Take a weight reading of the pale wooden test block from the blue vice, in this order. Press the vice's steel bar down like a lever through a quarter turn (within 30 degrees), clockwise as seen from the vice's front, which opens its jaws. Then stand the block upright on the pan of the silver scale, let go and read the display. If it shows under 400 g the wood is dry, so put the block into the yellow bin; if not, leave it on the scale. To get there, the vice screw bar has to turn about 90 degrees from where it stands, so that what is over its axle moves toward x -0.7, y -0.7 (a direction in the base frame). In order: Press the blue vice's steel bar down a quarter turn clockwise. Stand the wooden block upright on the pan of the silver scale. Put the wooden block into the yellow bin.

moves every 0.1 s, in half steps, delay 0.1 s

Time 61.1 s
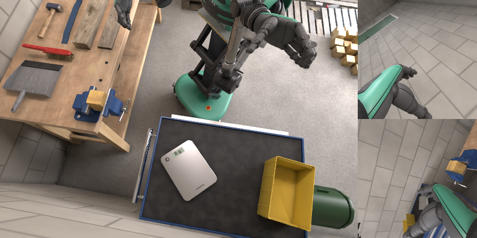C571 R459643403566485427435537434096t515488623i521606624m504606625r487607622l472604602e477707499 L554592316466483407407522530096t515512623i521394624m504394625r487393622l472396602e551691356

hold
R500504500e492498513 L500504500e484508514
R500518500e483502536 L497518499e460524536
R498538501e475510549 L496536499e441540550
R498552501e476522551 L494550500e439552556
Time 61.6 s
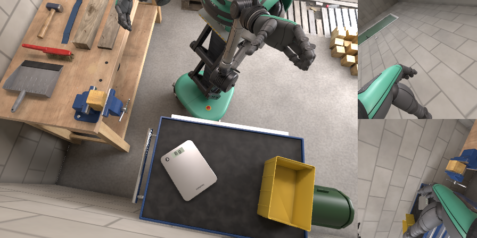C571 R460646402566486427435537434096t515488623i521606624m504606625r487607622l472604602e476707502 L554595316466483407407522530096t515512623i521394624m504394625r487393622l472396602e548692359

R497560499e480528545 L496558501e446558557
R497552499e482528534 L498552501e454548544
R500544500e483528525 L502544499500500500500e460540531
R503540501e484528521 L502540499e461536529
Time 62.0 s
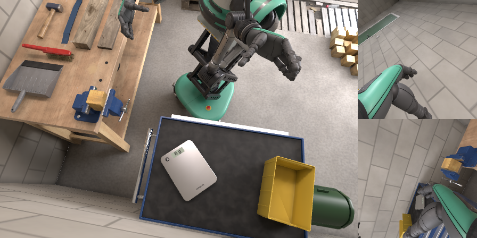C571 R459657402566485426435537434096t515488623i521606624m504606625r487607622l472604602e472712511 L553606316466484407407522530096t515512623i521394624m504394625r487393622l472396602e537703370

R503540501e484526521 L502540499e462534530
R501538502e482524521 L501538502e458530532
R501526502e476518517 L503526503498500501500e452516527
R503512501e480504516 L504510505e459500527
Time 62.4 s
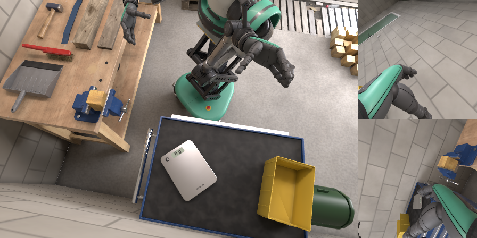C571 R459664402566485426435537434096t515488623i521606624m504606625r487607622l472604602e469718515 L554613316466484407407522530096t515512623i521394624m504394625r487393622l472396602e529710376

R503498501e489494510 Le477494519
hold
hold
hold
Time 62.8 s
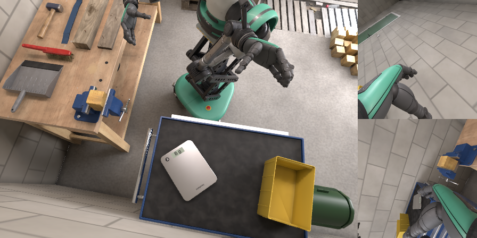C571 R459665403566485426434536434096t515488623i521606624m504606625r487607622l472604602e466718517 L554615316466483408407522530096t515512623i521394624m504394625r487393622l472396602e524709379

hold
L496500499501500502500
L483496500498506505500e501502497
L460490500494518508500e504504494
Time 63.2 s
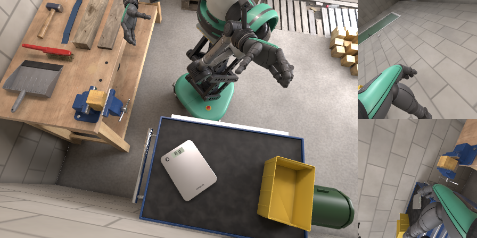C571 R459666403566485426435537434096t515488623i521606624m504606625r487607622l472604602e466718517 L554615316466483408407521530096t515512623i521394624m504394625r487393622l472396602e524710380

L427484498494532513500e508504487
L394480501494546519500e511502483
L365484508498560524500e513504478
L337494518505570526500e515506476
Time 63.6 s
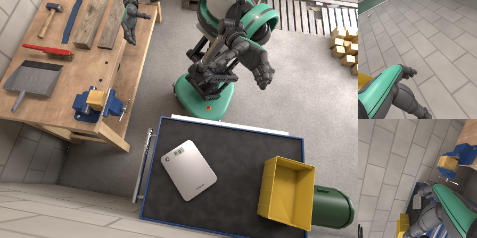C571 R459665403566485426434536434096t515488623i521606624m504606625r487607622l472604602e466718517 L537611317447474419415513551096t515512623i521394624m504394625r487393622l472396602e525710377

L313508528515578524500e517506471
L294530541526582520500e522506467
L283560554538584510500e527506463
L284596568545578495500e530508460
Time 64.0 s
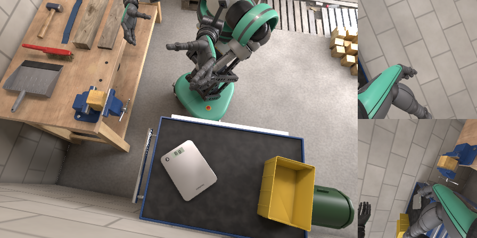C571 R459666403566485426434537434096t515488623i521606624m504606625r487607622l472604602e466718517 L498614324417470452452493587096t515512623i521394624m504394625r487393622l472396602e529711372

L294628582544570476500e535510456
L310660593535564456500e541510454
L334688599519560440500e548510451
L364714601505560430500e555510451
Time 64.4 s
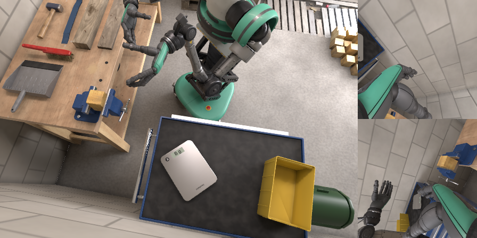C571 R459666403566485426435537434096t515488623i521606624m504606625r487607622l472604602e466718517 L457641342401496491492472596096t515512623i521394624m504394625r487393622l472396602e535713364

L400732595497558427500e558510454
L440736581496554429500e557508458
L474728564498548435500e555506463
L500702549501540444500e548504468
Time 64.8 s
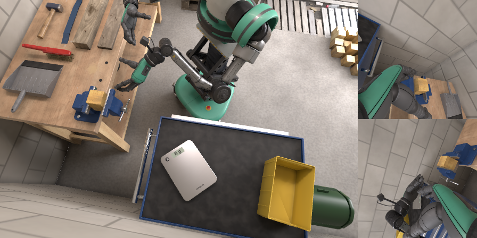C571 R459666403566485426434537434096t515488623i521606624m504606625r487607622l472604602e466718517 L439688362413541526515471595096t515512623i521394624m504394625r487393622l472396602e546715355

L517668534505530454500e540500475
L523628522504520464500e529500481
L517580513505514477500e519498489
L510540505
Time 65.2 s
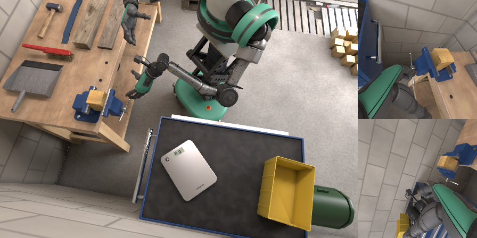C571 R459666402566485426434537434096t515488623i521606624m504606625r487607622l472604602e466718517 L443720369434563542523463590096t515512623i521394624m504394625r487393622l472396602e554716350

hold
hold
hold
hold
R499500503 L496502501
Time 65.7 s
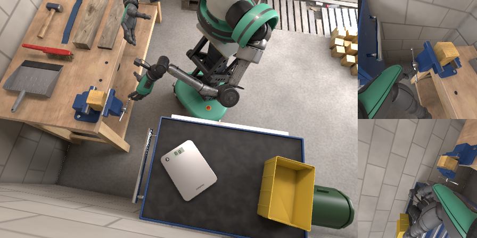C571 R459666403566485426435537434096t515488623i521606624m504606625r487607622l472604602e466718517 L443723370437564544524462589096t515512623i521394624m504394625r487393622l472396602e555716350

R486498515500506500500 L482512504
R470498530500512500500 L465524508499500498500
R449498548500518500500 L449534512
R437500561500522500500 L445538511
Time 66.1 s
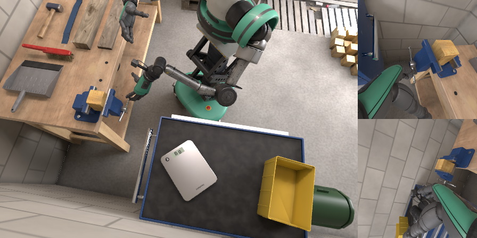C571 R455665406562485423431536437096t515488623i521606624m504606625r487607622l472604602e467717520 L439726371438565544523462589096t515512623i521394624m504394625r487393622l472396602e553716351

R432500565500524500500 L455544510
R437498561500524500500 L470550506500502500500
R449498548500520500500 L487554500
R465498534500514500500 L496552495e508512504
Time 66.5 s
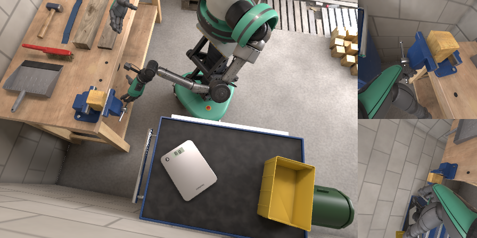C571 R442665419549486414422537450096t515488623i521606624m504606625r487607622l472604602e472716530 L430735373438565545524462589096t515512623i521394624m504394625r488394622l472396602e547717356

R482500515 L500556489500498500500e513512500
L500556481r497497499
R499500498 L499554479
L499550475r497496499
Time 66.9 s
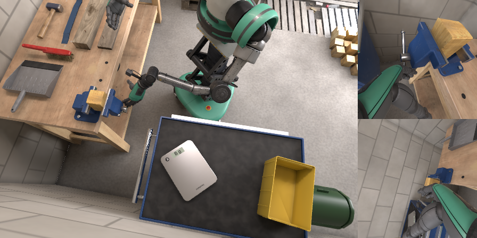C571 R438665422545486412420537453096t515488623i521606624m504606625r487607622l472604602e474716532 L430745371438564544525462589096t515512623i521394624m505395626r489395622l472396602e548719357

L500548470r497497500
L497544463m499496499r500500501
L493540458r501501500
L493534456m499495499
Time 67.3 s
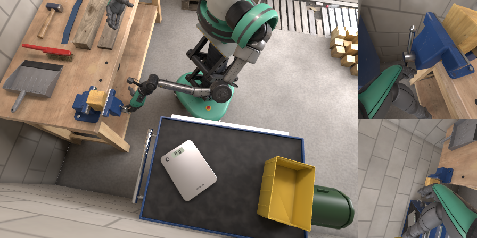C571 R438665422545486412420537453096t515488623i521606624m504606625r487607622l472604602e474716532 L429754366438565544524462589096t515512623i521394624m504396626r487392622l472396602e550721358

L493526458m500495499
L495518462
L496510476
Lm501498499
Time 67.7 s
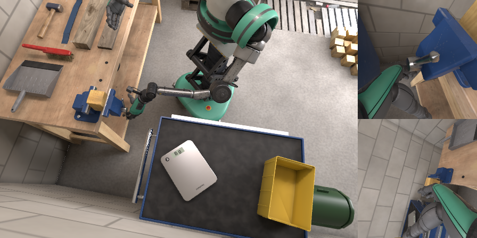C571 R438665421545486412420537453096t515488623i521606624m504606625r487607622l472604602e474716532 L428759358438565544524462589096t515512623i521395624m503392625r487393621l472396602e549721358

Lm500501500
Lm500502501
Lm500502501
L510498505i501499499
L529494515
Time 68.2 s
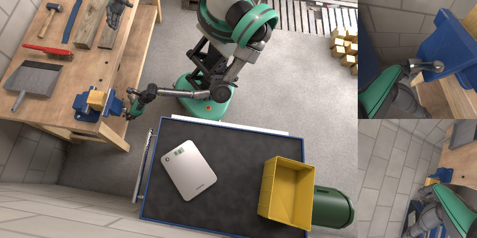C571 R438665422545486412420537453096t515488623i521606624m504606625r487607622l472604602e474716532 L428759358438565544524462589096t515512623i521395624m504393625r487393621l472396602e549721358

L551482518i500499500e549508476
L572464511e566502466
L577444496496500501500e569494461
L564426484490500501500e556484461
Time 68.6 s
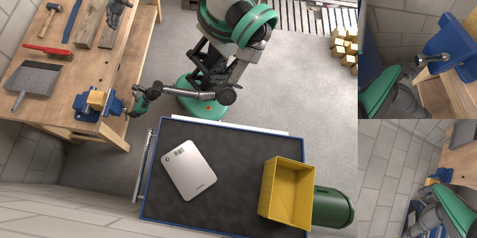C571 R438665422545485412420537453096t515488623i521606624m504606625r487607622l472604602e474716532 L436756360438565544524462589096t515512623i521393624m504393626r487393621l472396602e557722354

L537410474484500502500
L509400467480502503500
L487394462476502504500
L476396462476500504500
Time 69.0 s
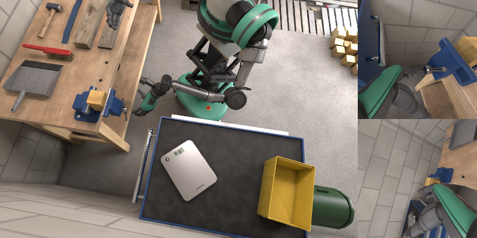C571 R438665421545486412420537453096t515488623i521606624m504606625r487607622l472604602e474716532 L445739355436568537524472593096t515512623i521394624m504393626r487393621l472396602e564718347

L467402467476500504500e457458488
L455408474476500504500e447456495
L437422484478500504500e434458506
L421438494480498503500e423460521
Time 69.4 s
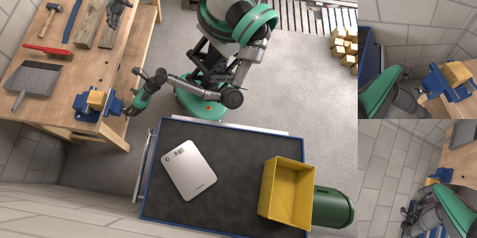C571 R438665421545486412420537453096t515488623i521606624m504606625r487607622l472604602e474716532 L439720347434571526525488596096t515512623i521394624m504393626r487393621l472396602e556710345

R498500501 L414456503484498503500
L410468511488498502500
L410482515490500501500
L409486518491500503500
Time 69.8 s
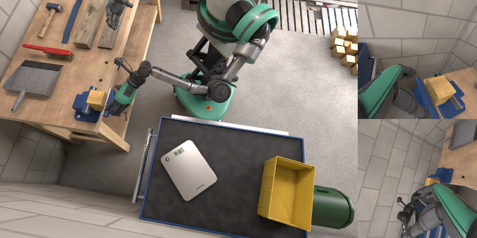C571 R438665421545486412420537453096t515488623i521606624m504606625r487607622l472604602e474716532 L422710347433572517524500597096t515512623i521394624m504393626r487393621l472396602e541702351

L421490515492500503500
L439492513494498502500
L461496510496498501500
hold
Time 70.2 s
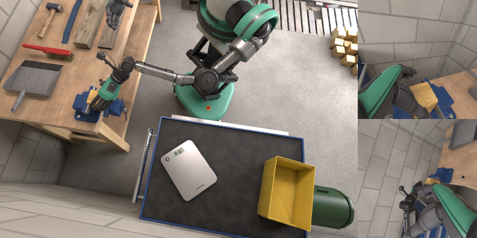C571 R438665421545486412420537453096t515488623i521606624m504606625r487607622l472604602e474716532 L406707350433573513525505597096t515512623i521394624m504393626r487393621l472396602e527695361

hold
hold
hold
L491518499t500498501i500507502m500503500r500504500l500502501
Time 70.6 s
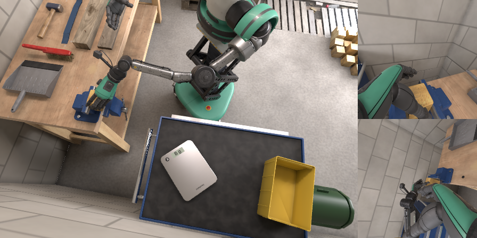C571 R438665421545486412420537453096t515488623i521606624m504606625r487607622l472604602e474716532 L404707351432572512524506597096t515512623i521394624m504393626r487393621l472396602e526694363

L485534499t500492501i500512501m500509499r500509500l500506503
L483546500t500488501i500515501m500512500r500513500l500508504
L487542498t500487501i500511500m500512500r500513500
L491534499i500511499m500512500r500513500l500504502
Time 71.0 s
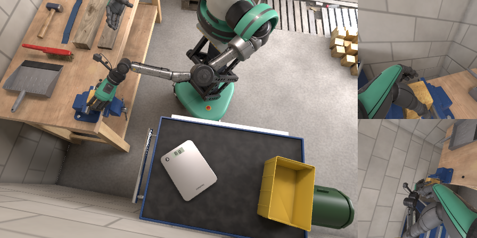C571 R438665421545486412420537453096t515488623i521606624m504606625r487607622l472604602e474716532 L401713350432572513524506597088t515506624i521406626m504401625r487402621l472401605e524695365

L496522499t499502500i500510500m500512500r500513500l501507503
Lt499509498i500499500m500507500r500506500l501510503
L500504500t500488501i500505500m500501500
Lt502463499i499512499m500503499r500498500
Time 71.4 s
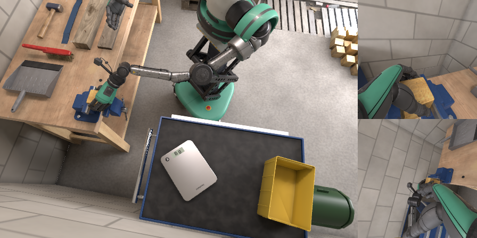C571 R438665421545486412420537453096t515488623i521606624m504606625r487607622l472604602e474716532 L400718350432572512524506597074t515504625i521415625m504415625r488417621l473410609e524696367

Lt502452495i499524497m500508498r500499500
Lt501461495i499526496m500510498r500509500
Lt501460492i500530495m500513498r500509500l500502500
hold
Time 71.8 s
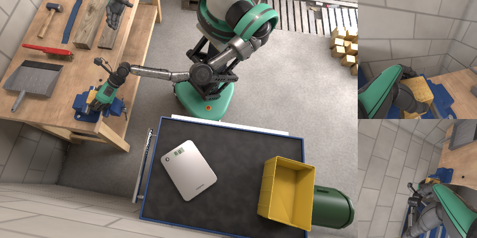C571 R438665422545486412420537453096t515488623i521606624m504606625r487607622l472604602e474716532 L400718350432572512524506597064t516493626i520414625m504414625r487416622l473414609e524696367

Lt500461492r501508499
Lt500460493r501508499l500501500
hold
hold
L502478499e499488492
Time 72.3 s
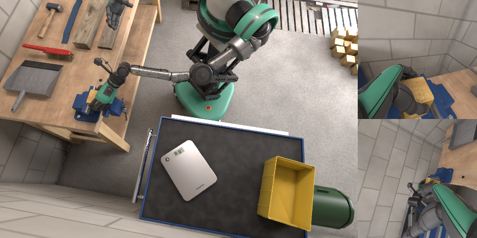C571 R438665422545486412420537453096t515488623i521606624m504606625r487607622l472604602e474716532 L400718350432572512524506597064t516495625i521416625m504416625r488417621l473416609e524696367

L502454499e499478490
L501434502e495472493
L501430504e495472498
L501430504e493470498
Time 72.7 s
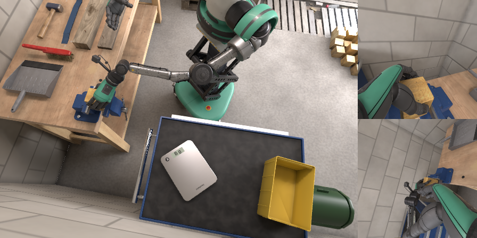C571 R438665421545486412420537453096t515488623i521606624m504606625r487607622l472604602e474716532 L400712350432572512524506597064t515495625i521416625m504416625r488417621l473416609e523693366

L504432501e495470498
L511430494e501472491
L524432483500498500500e510480480
L550452461500496500500e531502455
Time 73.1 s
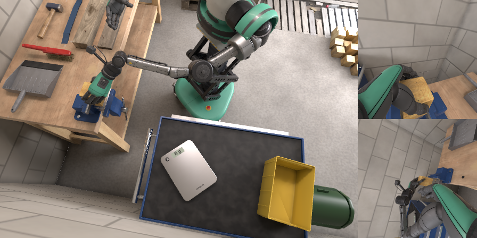C571 R438665421545485412420537453096t515488623i521606624m504606625r487607622l472604602e474716532 L401698350432572512524506597064t515495625i521416625m504416625r488417621l473416609e522687365

L575474443500494500500e552522437
L591490427500492500500e568532429
L595496426500492500500e574530433
L595500426500492500500e576528439
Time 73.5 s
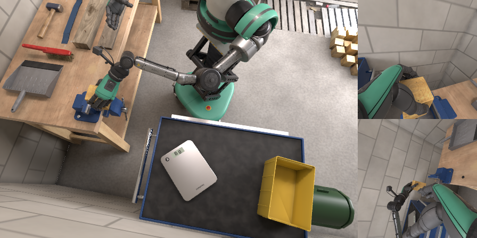C571 R438665421545486412420537453096t515488623i521606624m504606625r487607622l472604602e474716532 L413691340431572509520506598064t515495625i521416625m504416625r488417621l473416609e531690354

L595498428500494500500e579522447
L595498428500494500500e580516450
L595498428500492500500
L595500426502492499500
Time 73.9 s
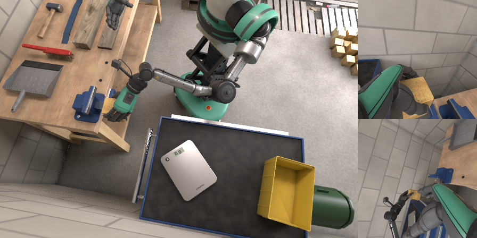C571 R438665421545486412420537453096t515488623i521606624m504606625r487607622l472604602e474716532 L432691325431572506515506599064t515495625i521416625m504416625r488417621l473416609e547694343

L595498426502492499500
L595496428500492500500
L595496428499492498500e587500475
L595496428499492498500e586492478
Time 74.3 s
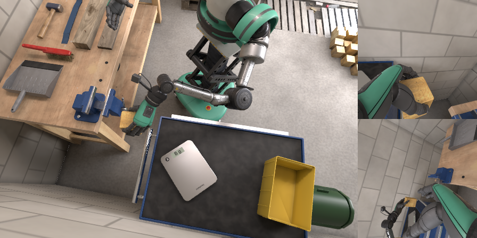C571 R438665421545486412420537453096t515488623i521606624m504606625r487607622l472604602e474716532 L451691310430572502509506599064t515495625i521416625m504416625r488417621l473416609e563697336

L593496429500492500500e587488482
L593498429500494500500
L593496429500494500500
L595494428500492500500
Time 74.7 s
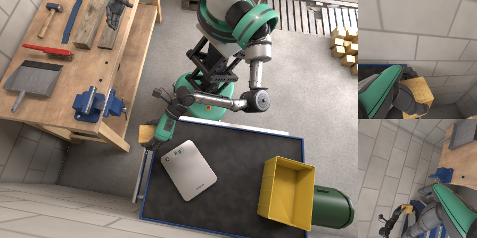C571 R438665421545486412420537453096t515488623i521606624m504606625r487607622l472604602e474716532 L469691295431572498504506600064t515495625i521416625m504416625r488417621l473416609e581695333

L595496428500490500500
L595496428500492500500
L593498429500492500500e575466507
L590504432500492500500e572462511
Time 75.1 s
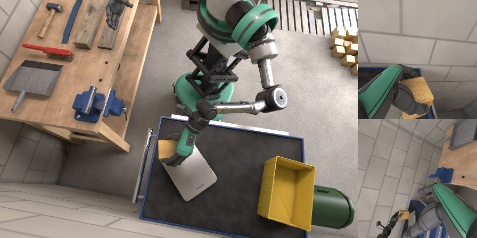C571 R438665421545486412420537453096t515488623i521606624m504606625r487607622l472604602e474716532 L488691281431572495499506600064t515495625i521416625m504416625r488417621l473416609e596691333

L584512436500492500500e564466513
L572530445499494498500e553470513
L558544454499494498500
L537550472
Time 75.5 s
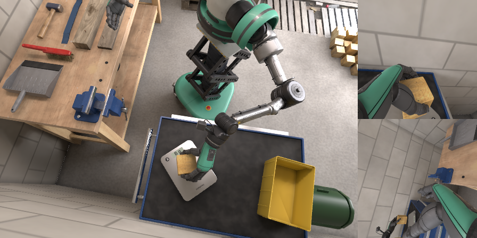C571 R438665421545486412420537453096t515488623i521606624m504606625r487607622l472604602e474716532 L505694267431572492494506600064t515495625i521416625m504416625r488417621l473416609e609684335

L519544487
L506526498
L503510501
hold
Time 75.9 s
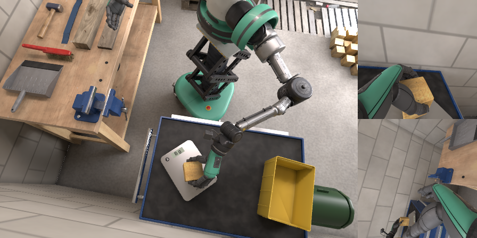C571 R438665421545486412420537453096t515488623i521606624m504606625r487607622l472604602e474716532 L510703263432572491493506600064t515495625i521416625m504416625r488417621l473416609e614682336

hold
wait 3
L498496501i499526495m501510498r500508499l500501500
hold
hold
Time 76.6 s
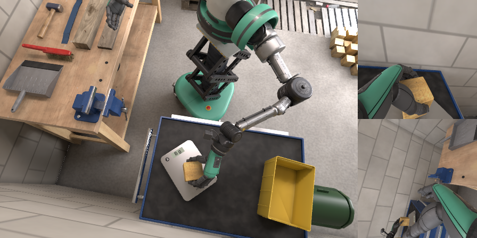C571 R438665421545486412420537453096t515488623i521606624m504606625r487607622l472604602e474716532 L510703263432573491492506600064t515495625i521416625m504416625r487417621l473417609e614682336

hold
L501500502
L501504502
L503508501
L503510501
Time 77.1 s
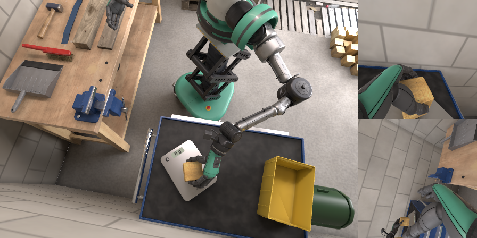C571 R438665421545486412420537453096t515488623i521606624m504606625r487607622l472604602e474716532 L509704264432573491493506600064t515495625i520416625m504416625r487417621l473417609e614682336

L501512502
L500512500
L500510500
L500510500
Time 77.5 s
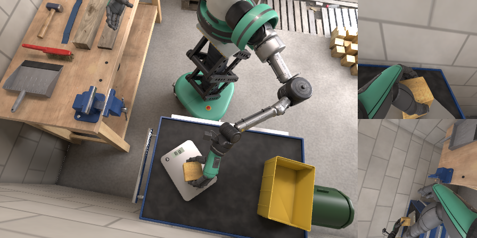C571 R438665421545486412420537453096t515488623i521606624m504606625r487607622l472604602e474716532 L510706263432573491492506600064t515495625i520416625m504416625r487417621l473417609e614682337

L501510502
L501510502
L503510501
L500510500
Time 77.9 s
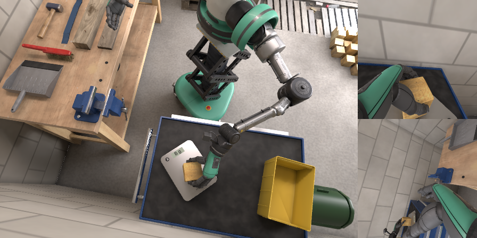C571 R438665421545486412420537453096t515488623i521606624m504606625r487607622l472604602e474716532 L510709264432573491493506600064t515495625i520416625m504416625r487417621l473417609e614683337

L500510500
L500510500t500459493i500527496m501510499l500502500
L500498500
L502496499
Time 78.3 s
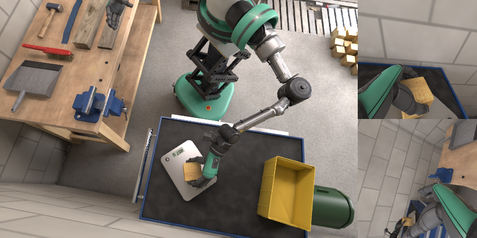C571 R438665422545485412420537453096t515488623i521606624m504606625r487607622l472604602e474716532 L509710264432572490493506600064t515495625i521416625m504416625r487417621l473417609e614683337

hold
hold
hold
hold
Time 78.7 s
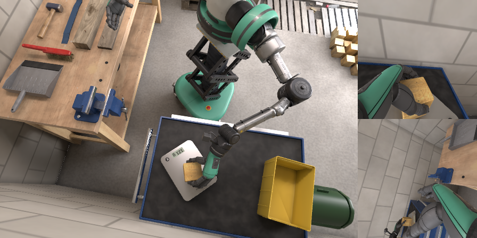C571 R438665421545486412420537453096t515488623i521606624m504606625r487607622l472604602e474716532 L510710263432573491492506600064t515496625i521417625m504417625r487418621l473418609e614683337

Lt500470497i500518498m500507499r500506500l500501500
Lt500491500i500505500m500502500r500502500
Lt500501500i500499500m500499500r500499500l500499500
Lt500501500i500498500m500498500r500498500
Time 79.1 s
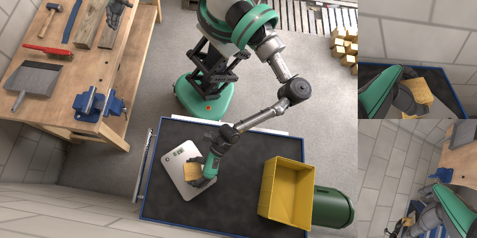C571 R438665421545486412420537453096t515488623i521606624m504606625r487607622l472604602e474716532 L510710263432573491492506600066t514497625i521416626m504416625r487417622l473418609e614683337

Lt500501501i500498500m500498500r500498500
Lt500501501i500498500m500497500r500497500l500497500
Lt501506500i500492500m500492500r500492500l500494500
L500502500t501513497i500484500m500484500r500486500l500486496
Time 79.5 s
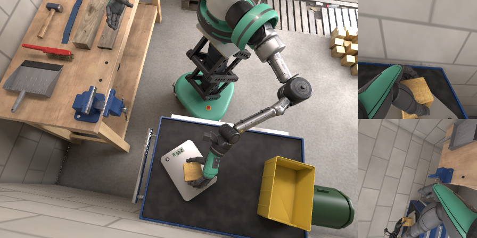C571 R438665421545486412420537453096t515488623i521606624m504606625r487607622l472604602e474716532 L510710264432573491492506600072t514500626i521413626m504413625r487414622l473415609e614683337

Lt501514496i500483499m500482500r500481500l500485494
Lt500508498l499487494
Lt500502500i500496499
Lr500498500
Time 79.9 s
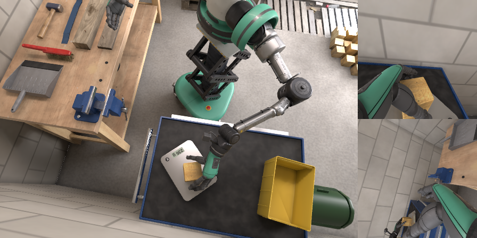C571 R438665421545486412420537453096t515488623i521606624m504606625r487607622l472604602e474716532 L510710264432573491492506600096t515514622i521395625m504395626r487394622l473399604e614683337

hold
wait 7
L503496501
L507484502
L511470502
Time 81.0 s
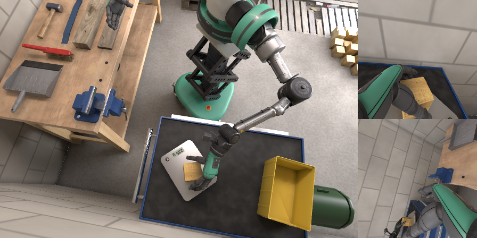C571 R438665421545486412420537453096t515488623i521606624m504606625r487607622l472604602e474716532 L510710264432573491493506600096t515512623i521394624m504394626r487393622l472396602e614683337

L515460501
L516456503
L514462504
L510472503
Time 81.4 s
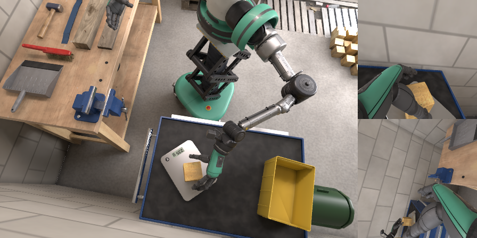C571 R438665421545486412420537453096t515488623i521606624m504606625r487607622l472604602e474716532 L513702264432573490492506600096t515512623i521394624m504394626r487393622l472396602e616679337

L504486501
L502494499499500503500
hold
L500500500500500500500
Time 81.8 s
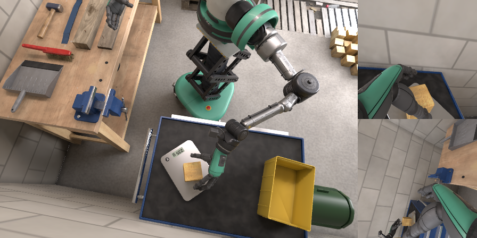C571 R438665421545486412420537453096t515488623i521606624m504606625r487607622l472604602e474716532 L513699264431572490492506600096t515512623i521394624m504394626r487393622l472396602e617677338

hold
hold
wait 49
L498500501502498495500t500498501i500502501m500502500r500502500l500501501
L496502499504498488500
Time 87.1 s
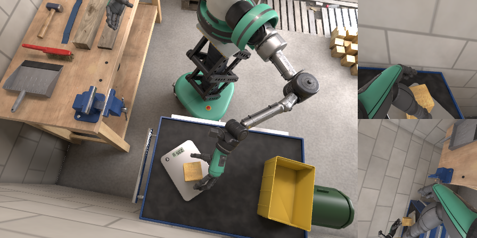C571 R438665421545486412420537453096t515488623i521606624m504606625r487607622l472604602e474716532 L513699264432572490492506600096t515512623i521394624m504394626r487393622l472396602e617677338

L491506499505496479500
L489508498507496472500
L487510498508494469500
L485512499508494468500
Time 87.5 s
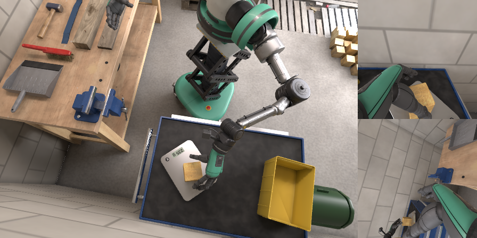C571 R438665421545486412420537453096t515488623i521606624m504606625r487607622l472604602e474716532 L513701264441581491491504599096t515510624i521397625m504396625r487395622l472397603e610684335

L483522500508494469500
L483532500508496474500
L487538500505498479500
L491534499504498486500
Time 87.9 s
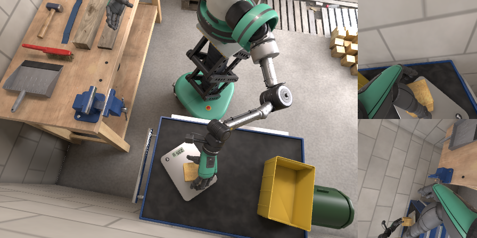C571 R438665421545486412420537453096t515488623i521606624m504606625r487607622l472604602e474716532 L510705264459591494487500599096t515510624i521397625m504396625r487395622l472397603e597689332

L496520499502498493500
hold
hold
hold
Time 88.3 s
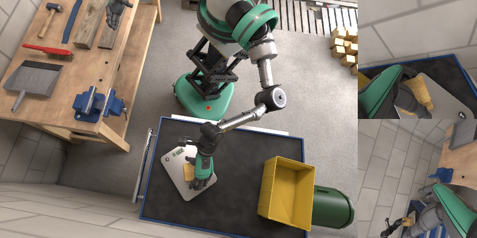C571 R438665421545486412420537453096t515488623i521606624m504606625r487607622l472604602e474716532 L509710263466594495486500599096t515510624i521397625m504396625r487395622l472397603e593691332

Lt500493501i500504500m500505500r500505500l500502501
Lt500487501i500510500m500511500r500511500l500506503
L500500500i500509500m500512500r500511500l500507503
Lt500500501i500506499m500512500r500511500l500506503
Lt500508499i500492499m500512500r500511500l500506503
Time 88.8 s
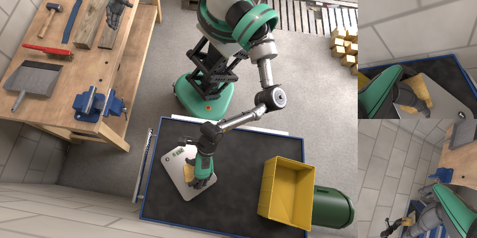C571 R438665421545486412420537453096t515488623i521606624m504606625r487607622l472604602e474716532 L509710264466594495486500599080t515501626i521407626m504406625r487405622l472402606e593691332

Lt500502500i500501500m500501500r500504500l501506502
Lt500477502i499513500m500502499
Lt501457501i499525500m500506499
Lt502455497i499522499m500509499r500506500
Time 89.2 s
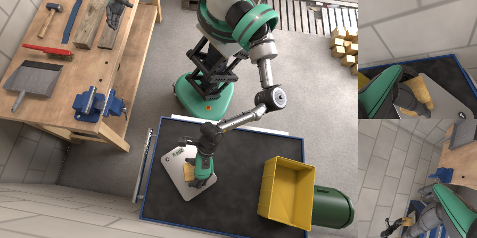C571 R438665421545486412420537453096t515488623i521606624m504606625r487607622l472604602e474716532 L509710263465594495486500599075t515500626i521410626m504412625r487412622l473410608e593691332

Lt501462494i500523498m500514498r501508500l500506502
Ll501507502
Lt499465494
Lr500508499
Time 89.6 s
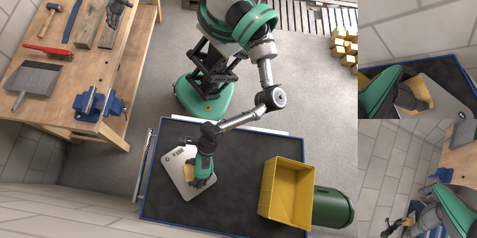C571 R438665421545486412420537453096t515488623i521606624m504606625r487607622l472604602e474716532 L509710263466594495486500599064t517492627i521413626m504412625r487412622l472411609e593691332

L501496502r500508499
L503478501
L510454499
L532432495500504500500t498462494r501508500l502503501
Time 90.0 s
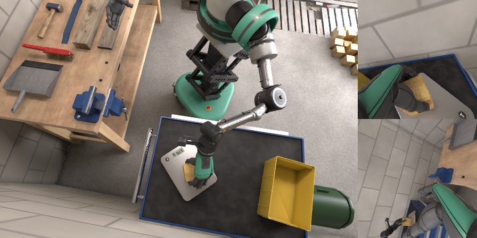C571 R438665421545486412420537453096t515488623i521606624m504606625r487607622l472604602e474716532 L509709263466594495486500599064t517493627i521414626m504413625r487414622l472412609e593691332

L558424490500506500500
L576418486498506501500
L582422486500506500500
L584424485500508500500t497462494l504503500
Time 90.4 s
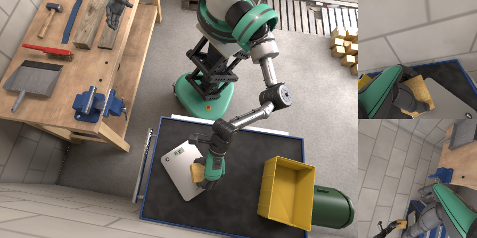C571 R438665421545486412420537453096t515488623i521606624m504606625r487607622l472604602e474716532 L519695261466594496489500599064t517493626i521414626m504414625r487414622l471412609e598686332

L586428484500508500500
L590436485500508500500
L596446483500508500500
L603460480500508500500
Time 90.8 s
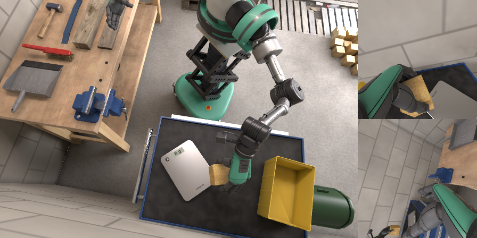C571 R438665421545486412420537453096t515488623i521606624m504606625r487607622l472604602e474716532 L536681258465594498494500600064t516494626i521415626m504414625r488414622l473413609e606679333

L607470479498508501500
L608482481498508501500
L610490480498510501500
L610494480500510500500e557452541
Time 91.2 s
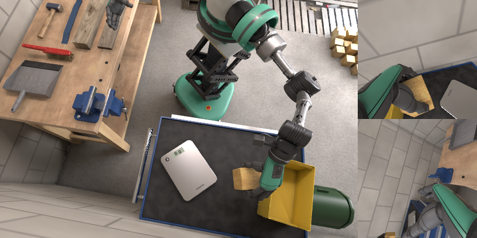C571 R438665421545486412420537453096t515488623i521606624m504606625r487607622l472604602e474716532 L556675254465594500500500600064t516494626i521415626m504414625r488414622l473413609e618672338

L610496480500508500500e538466529
L610498480500508500500t497461494i500519498m501510498l502502501e524482521
L610500480499508498500
L606502481499508498500
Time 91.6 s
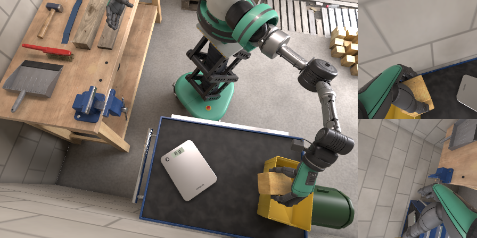C571 R438665421545486412420537453096t515488623i521606624m504606625r487607622l472604602e474716532 L578675250465594502507500600064t516494626i521415626m504414625r488414622l473412609e627664345

L594502484498508501500
L570510488500506500500
L544518493499504498500
L518514498
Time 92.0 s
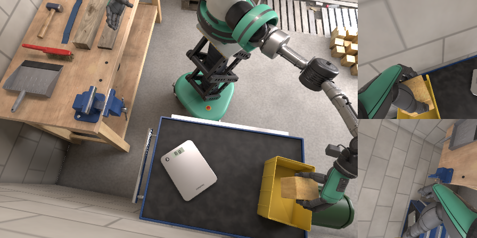C571 R438665421545486412420537453096t515488623i521606624m504606625r487607622l472604602e474716532 L597676246465594504513500599064t516494626i521415626m505414625r488414622l472410609e627664345

L506504500m500510499r500507499l503503501
hold
hold
L499516503
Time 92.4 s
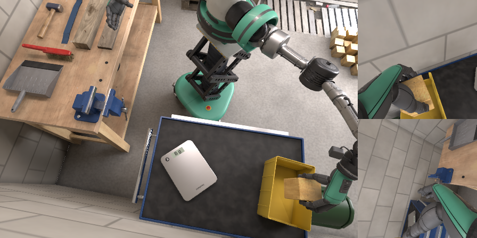C571 R438665421545486412420537453096t515488623i521606624m504606625r487607622l472604602e474716532 L599678245466594504513500599064t516494626i521415626m505414625r488414622l472409609e628664345

L497536503
L499560503
L499572503
L500582500i499519498l504503501
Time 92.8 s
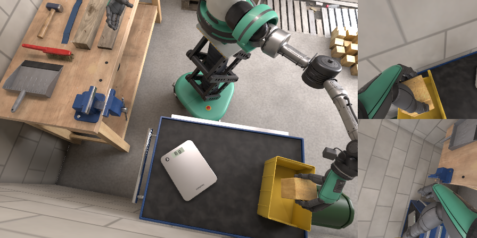C571 R438665421545486412420537453096t515488623i521606624m504606625r487607622l472604602e474716532 L599685246466594504514500599064t516494626i521415626m505414625r488414622l472409609e631664348

L502582499
L502580499
L500574500
L500558500
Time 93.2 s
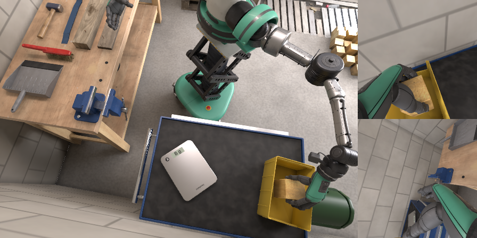C571 R438665421545486412420537453096t515488623i521606624m504606625r487607622l472604602e474716532 L599702246465594505514500599064t515494626i521415626m505414625r488414622l473409609e634664351

L500542500
L500526500
L501520502
hold
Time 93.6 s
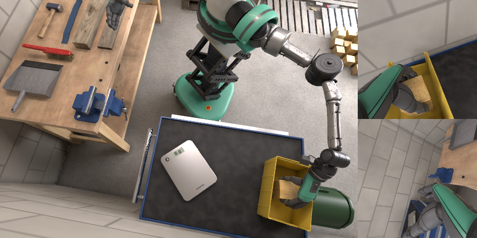C571 R438665421545486412420537453096t515488623i521606624m504606625r487607622l472604602e474716532 L599712246465594505514500599064t515494626i521415626m505414625r488414622l473409609e634666351

L501502502
hold
hold
L500498500t499480499i500510499m500505499r500504500l502502501
Lt499500500i500501500m500501500r500501500l500501500
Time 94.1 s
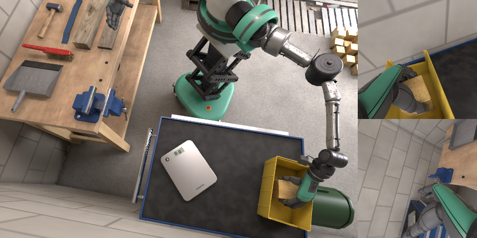C571 R438665421545486412420537453096t515488623i521606624m504606625r487607622l472604602e474716532 L599713246465594505514500599065t515494626i521415626m505414625r488414622l473409609e635666351

Lt500501500i500499500m500499500r500499500l500499500
Lt499500500i500498500m500498500r500498500l501498499
Lt500500501i500497500m500497500r500497500
Lt500501501i500497500m500497500r500496500l501497499
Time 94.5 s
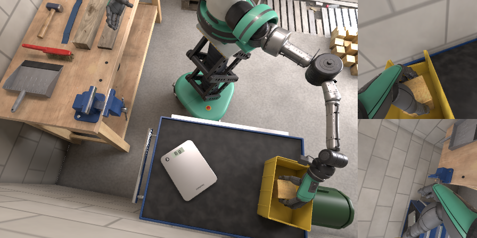C571 R438665421545486412420537453096t515488623i521606624m504606625r487607622l472604602e474716532 L599713246466594505514500599070t515497626i521413626m505413625r488413622l473409609e635666351

Lt500509498i500488500m500488500r500488500l500491496
Lt499512497i500488500m500487500r500488500l500490496
Lt499512497r500490500l499490495
Lt500506498l499495497
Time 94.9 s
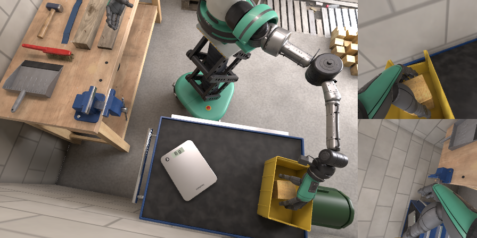C571 R438665421545486412420537453096t515488623i521606624m504606625r487607622l472604602e474716532 L599713246466594505514500599093t515508624i521400626m505400626r487401622l473402605e635666351

Lt501500500m499499500l499499499
Lt500497501l500501501
Lt500496501i500499500l500502502
hold
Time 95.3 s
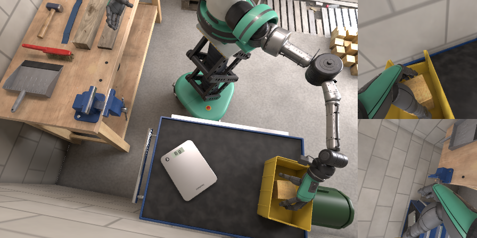C571 R438665421545486412420537453096t515488623i521606624m504606625r487607622l472604602e474716532 L599713246466594505514500599096t515509624i521399626m504398625r487398622l472399604e635666351

L500488500l500499500
L501468502
L501444502
L501426502
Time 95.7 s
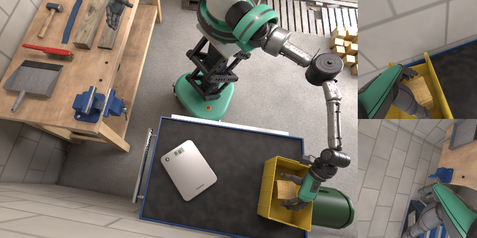C571 R438665421545486412420537453096t515488623i521606624m504606625r487607622l472604602e474716532 L599711246466594505514500599093t515507624i521400626m504398625r487398622l472400604e635665351

L501416502501500502500
L503412501501500504500
L511416500501500510500
L525422498503502520500
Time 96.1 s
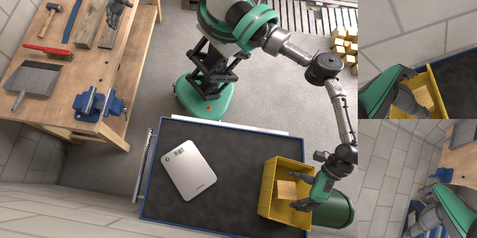C571 R438665421545486412420537453096t515488623i521606624m504606625r487607622l472604602e474716532 L599693246464593505513500599094t515507624i521400626m504398625r487398622l472400605e633664350

L535432496503502527500
L537444495503502531500
L532454495501500527500
L525470498503500520500e454516465
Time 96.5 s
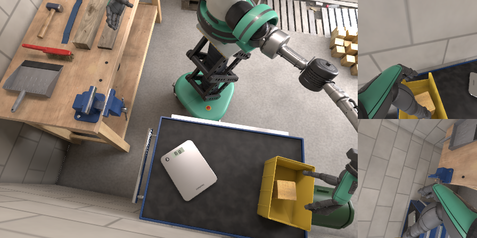C571 R438665421545486412420537453096t515488623i521606624m504606625r487607622l472604602e474716532 L605679245448585507514501599094t515507624i521400626m504398625r487398622l472400605e628666346

L513490500505500513500e460516472
hold
hold
hold
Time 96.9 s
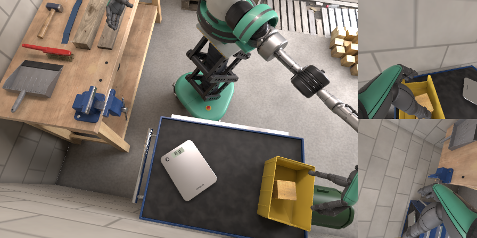C571 R438665421545486412420537453096t515488623i521606624m504606625r487607622l472604602e474716532 L608676245441580508513500599094t515507624i521400626m504398625r487398622l472400605e622669340

hold
hold
hold
hold
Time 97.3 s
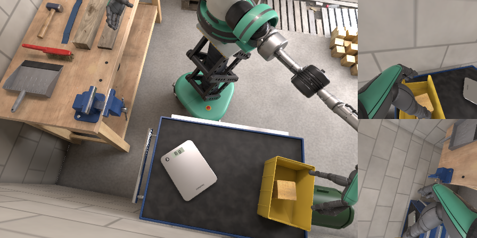C571 R438665421545486412420537453096t515488623i521606624m504606625r487607622l472604602e474716532 L608676245441581508513500599094t515507624i521400626m504398625r487398622l472400605e622668340

hold
hold
hold
hold
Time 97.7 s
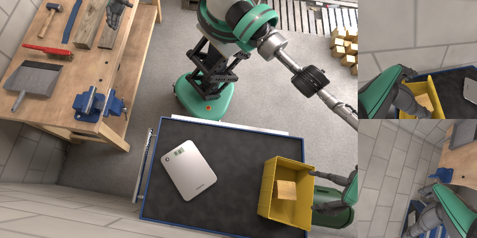C571 R438665421545486412420537453096t515488623i521606624m504606625r487607622l472604602e474716532 L608676245441581508513500599094t515507624i521400626m504398625r487398622l472400605e622668340

done
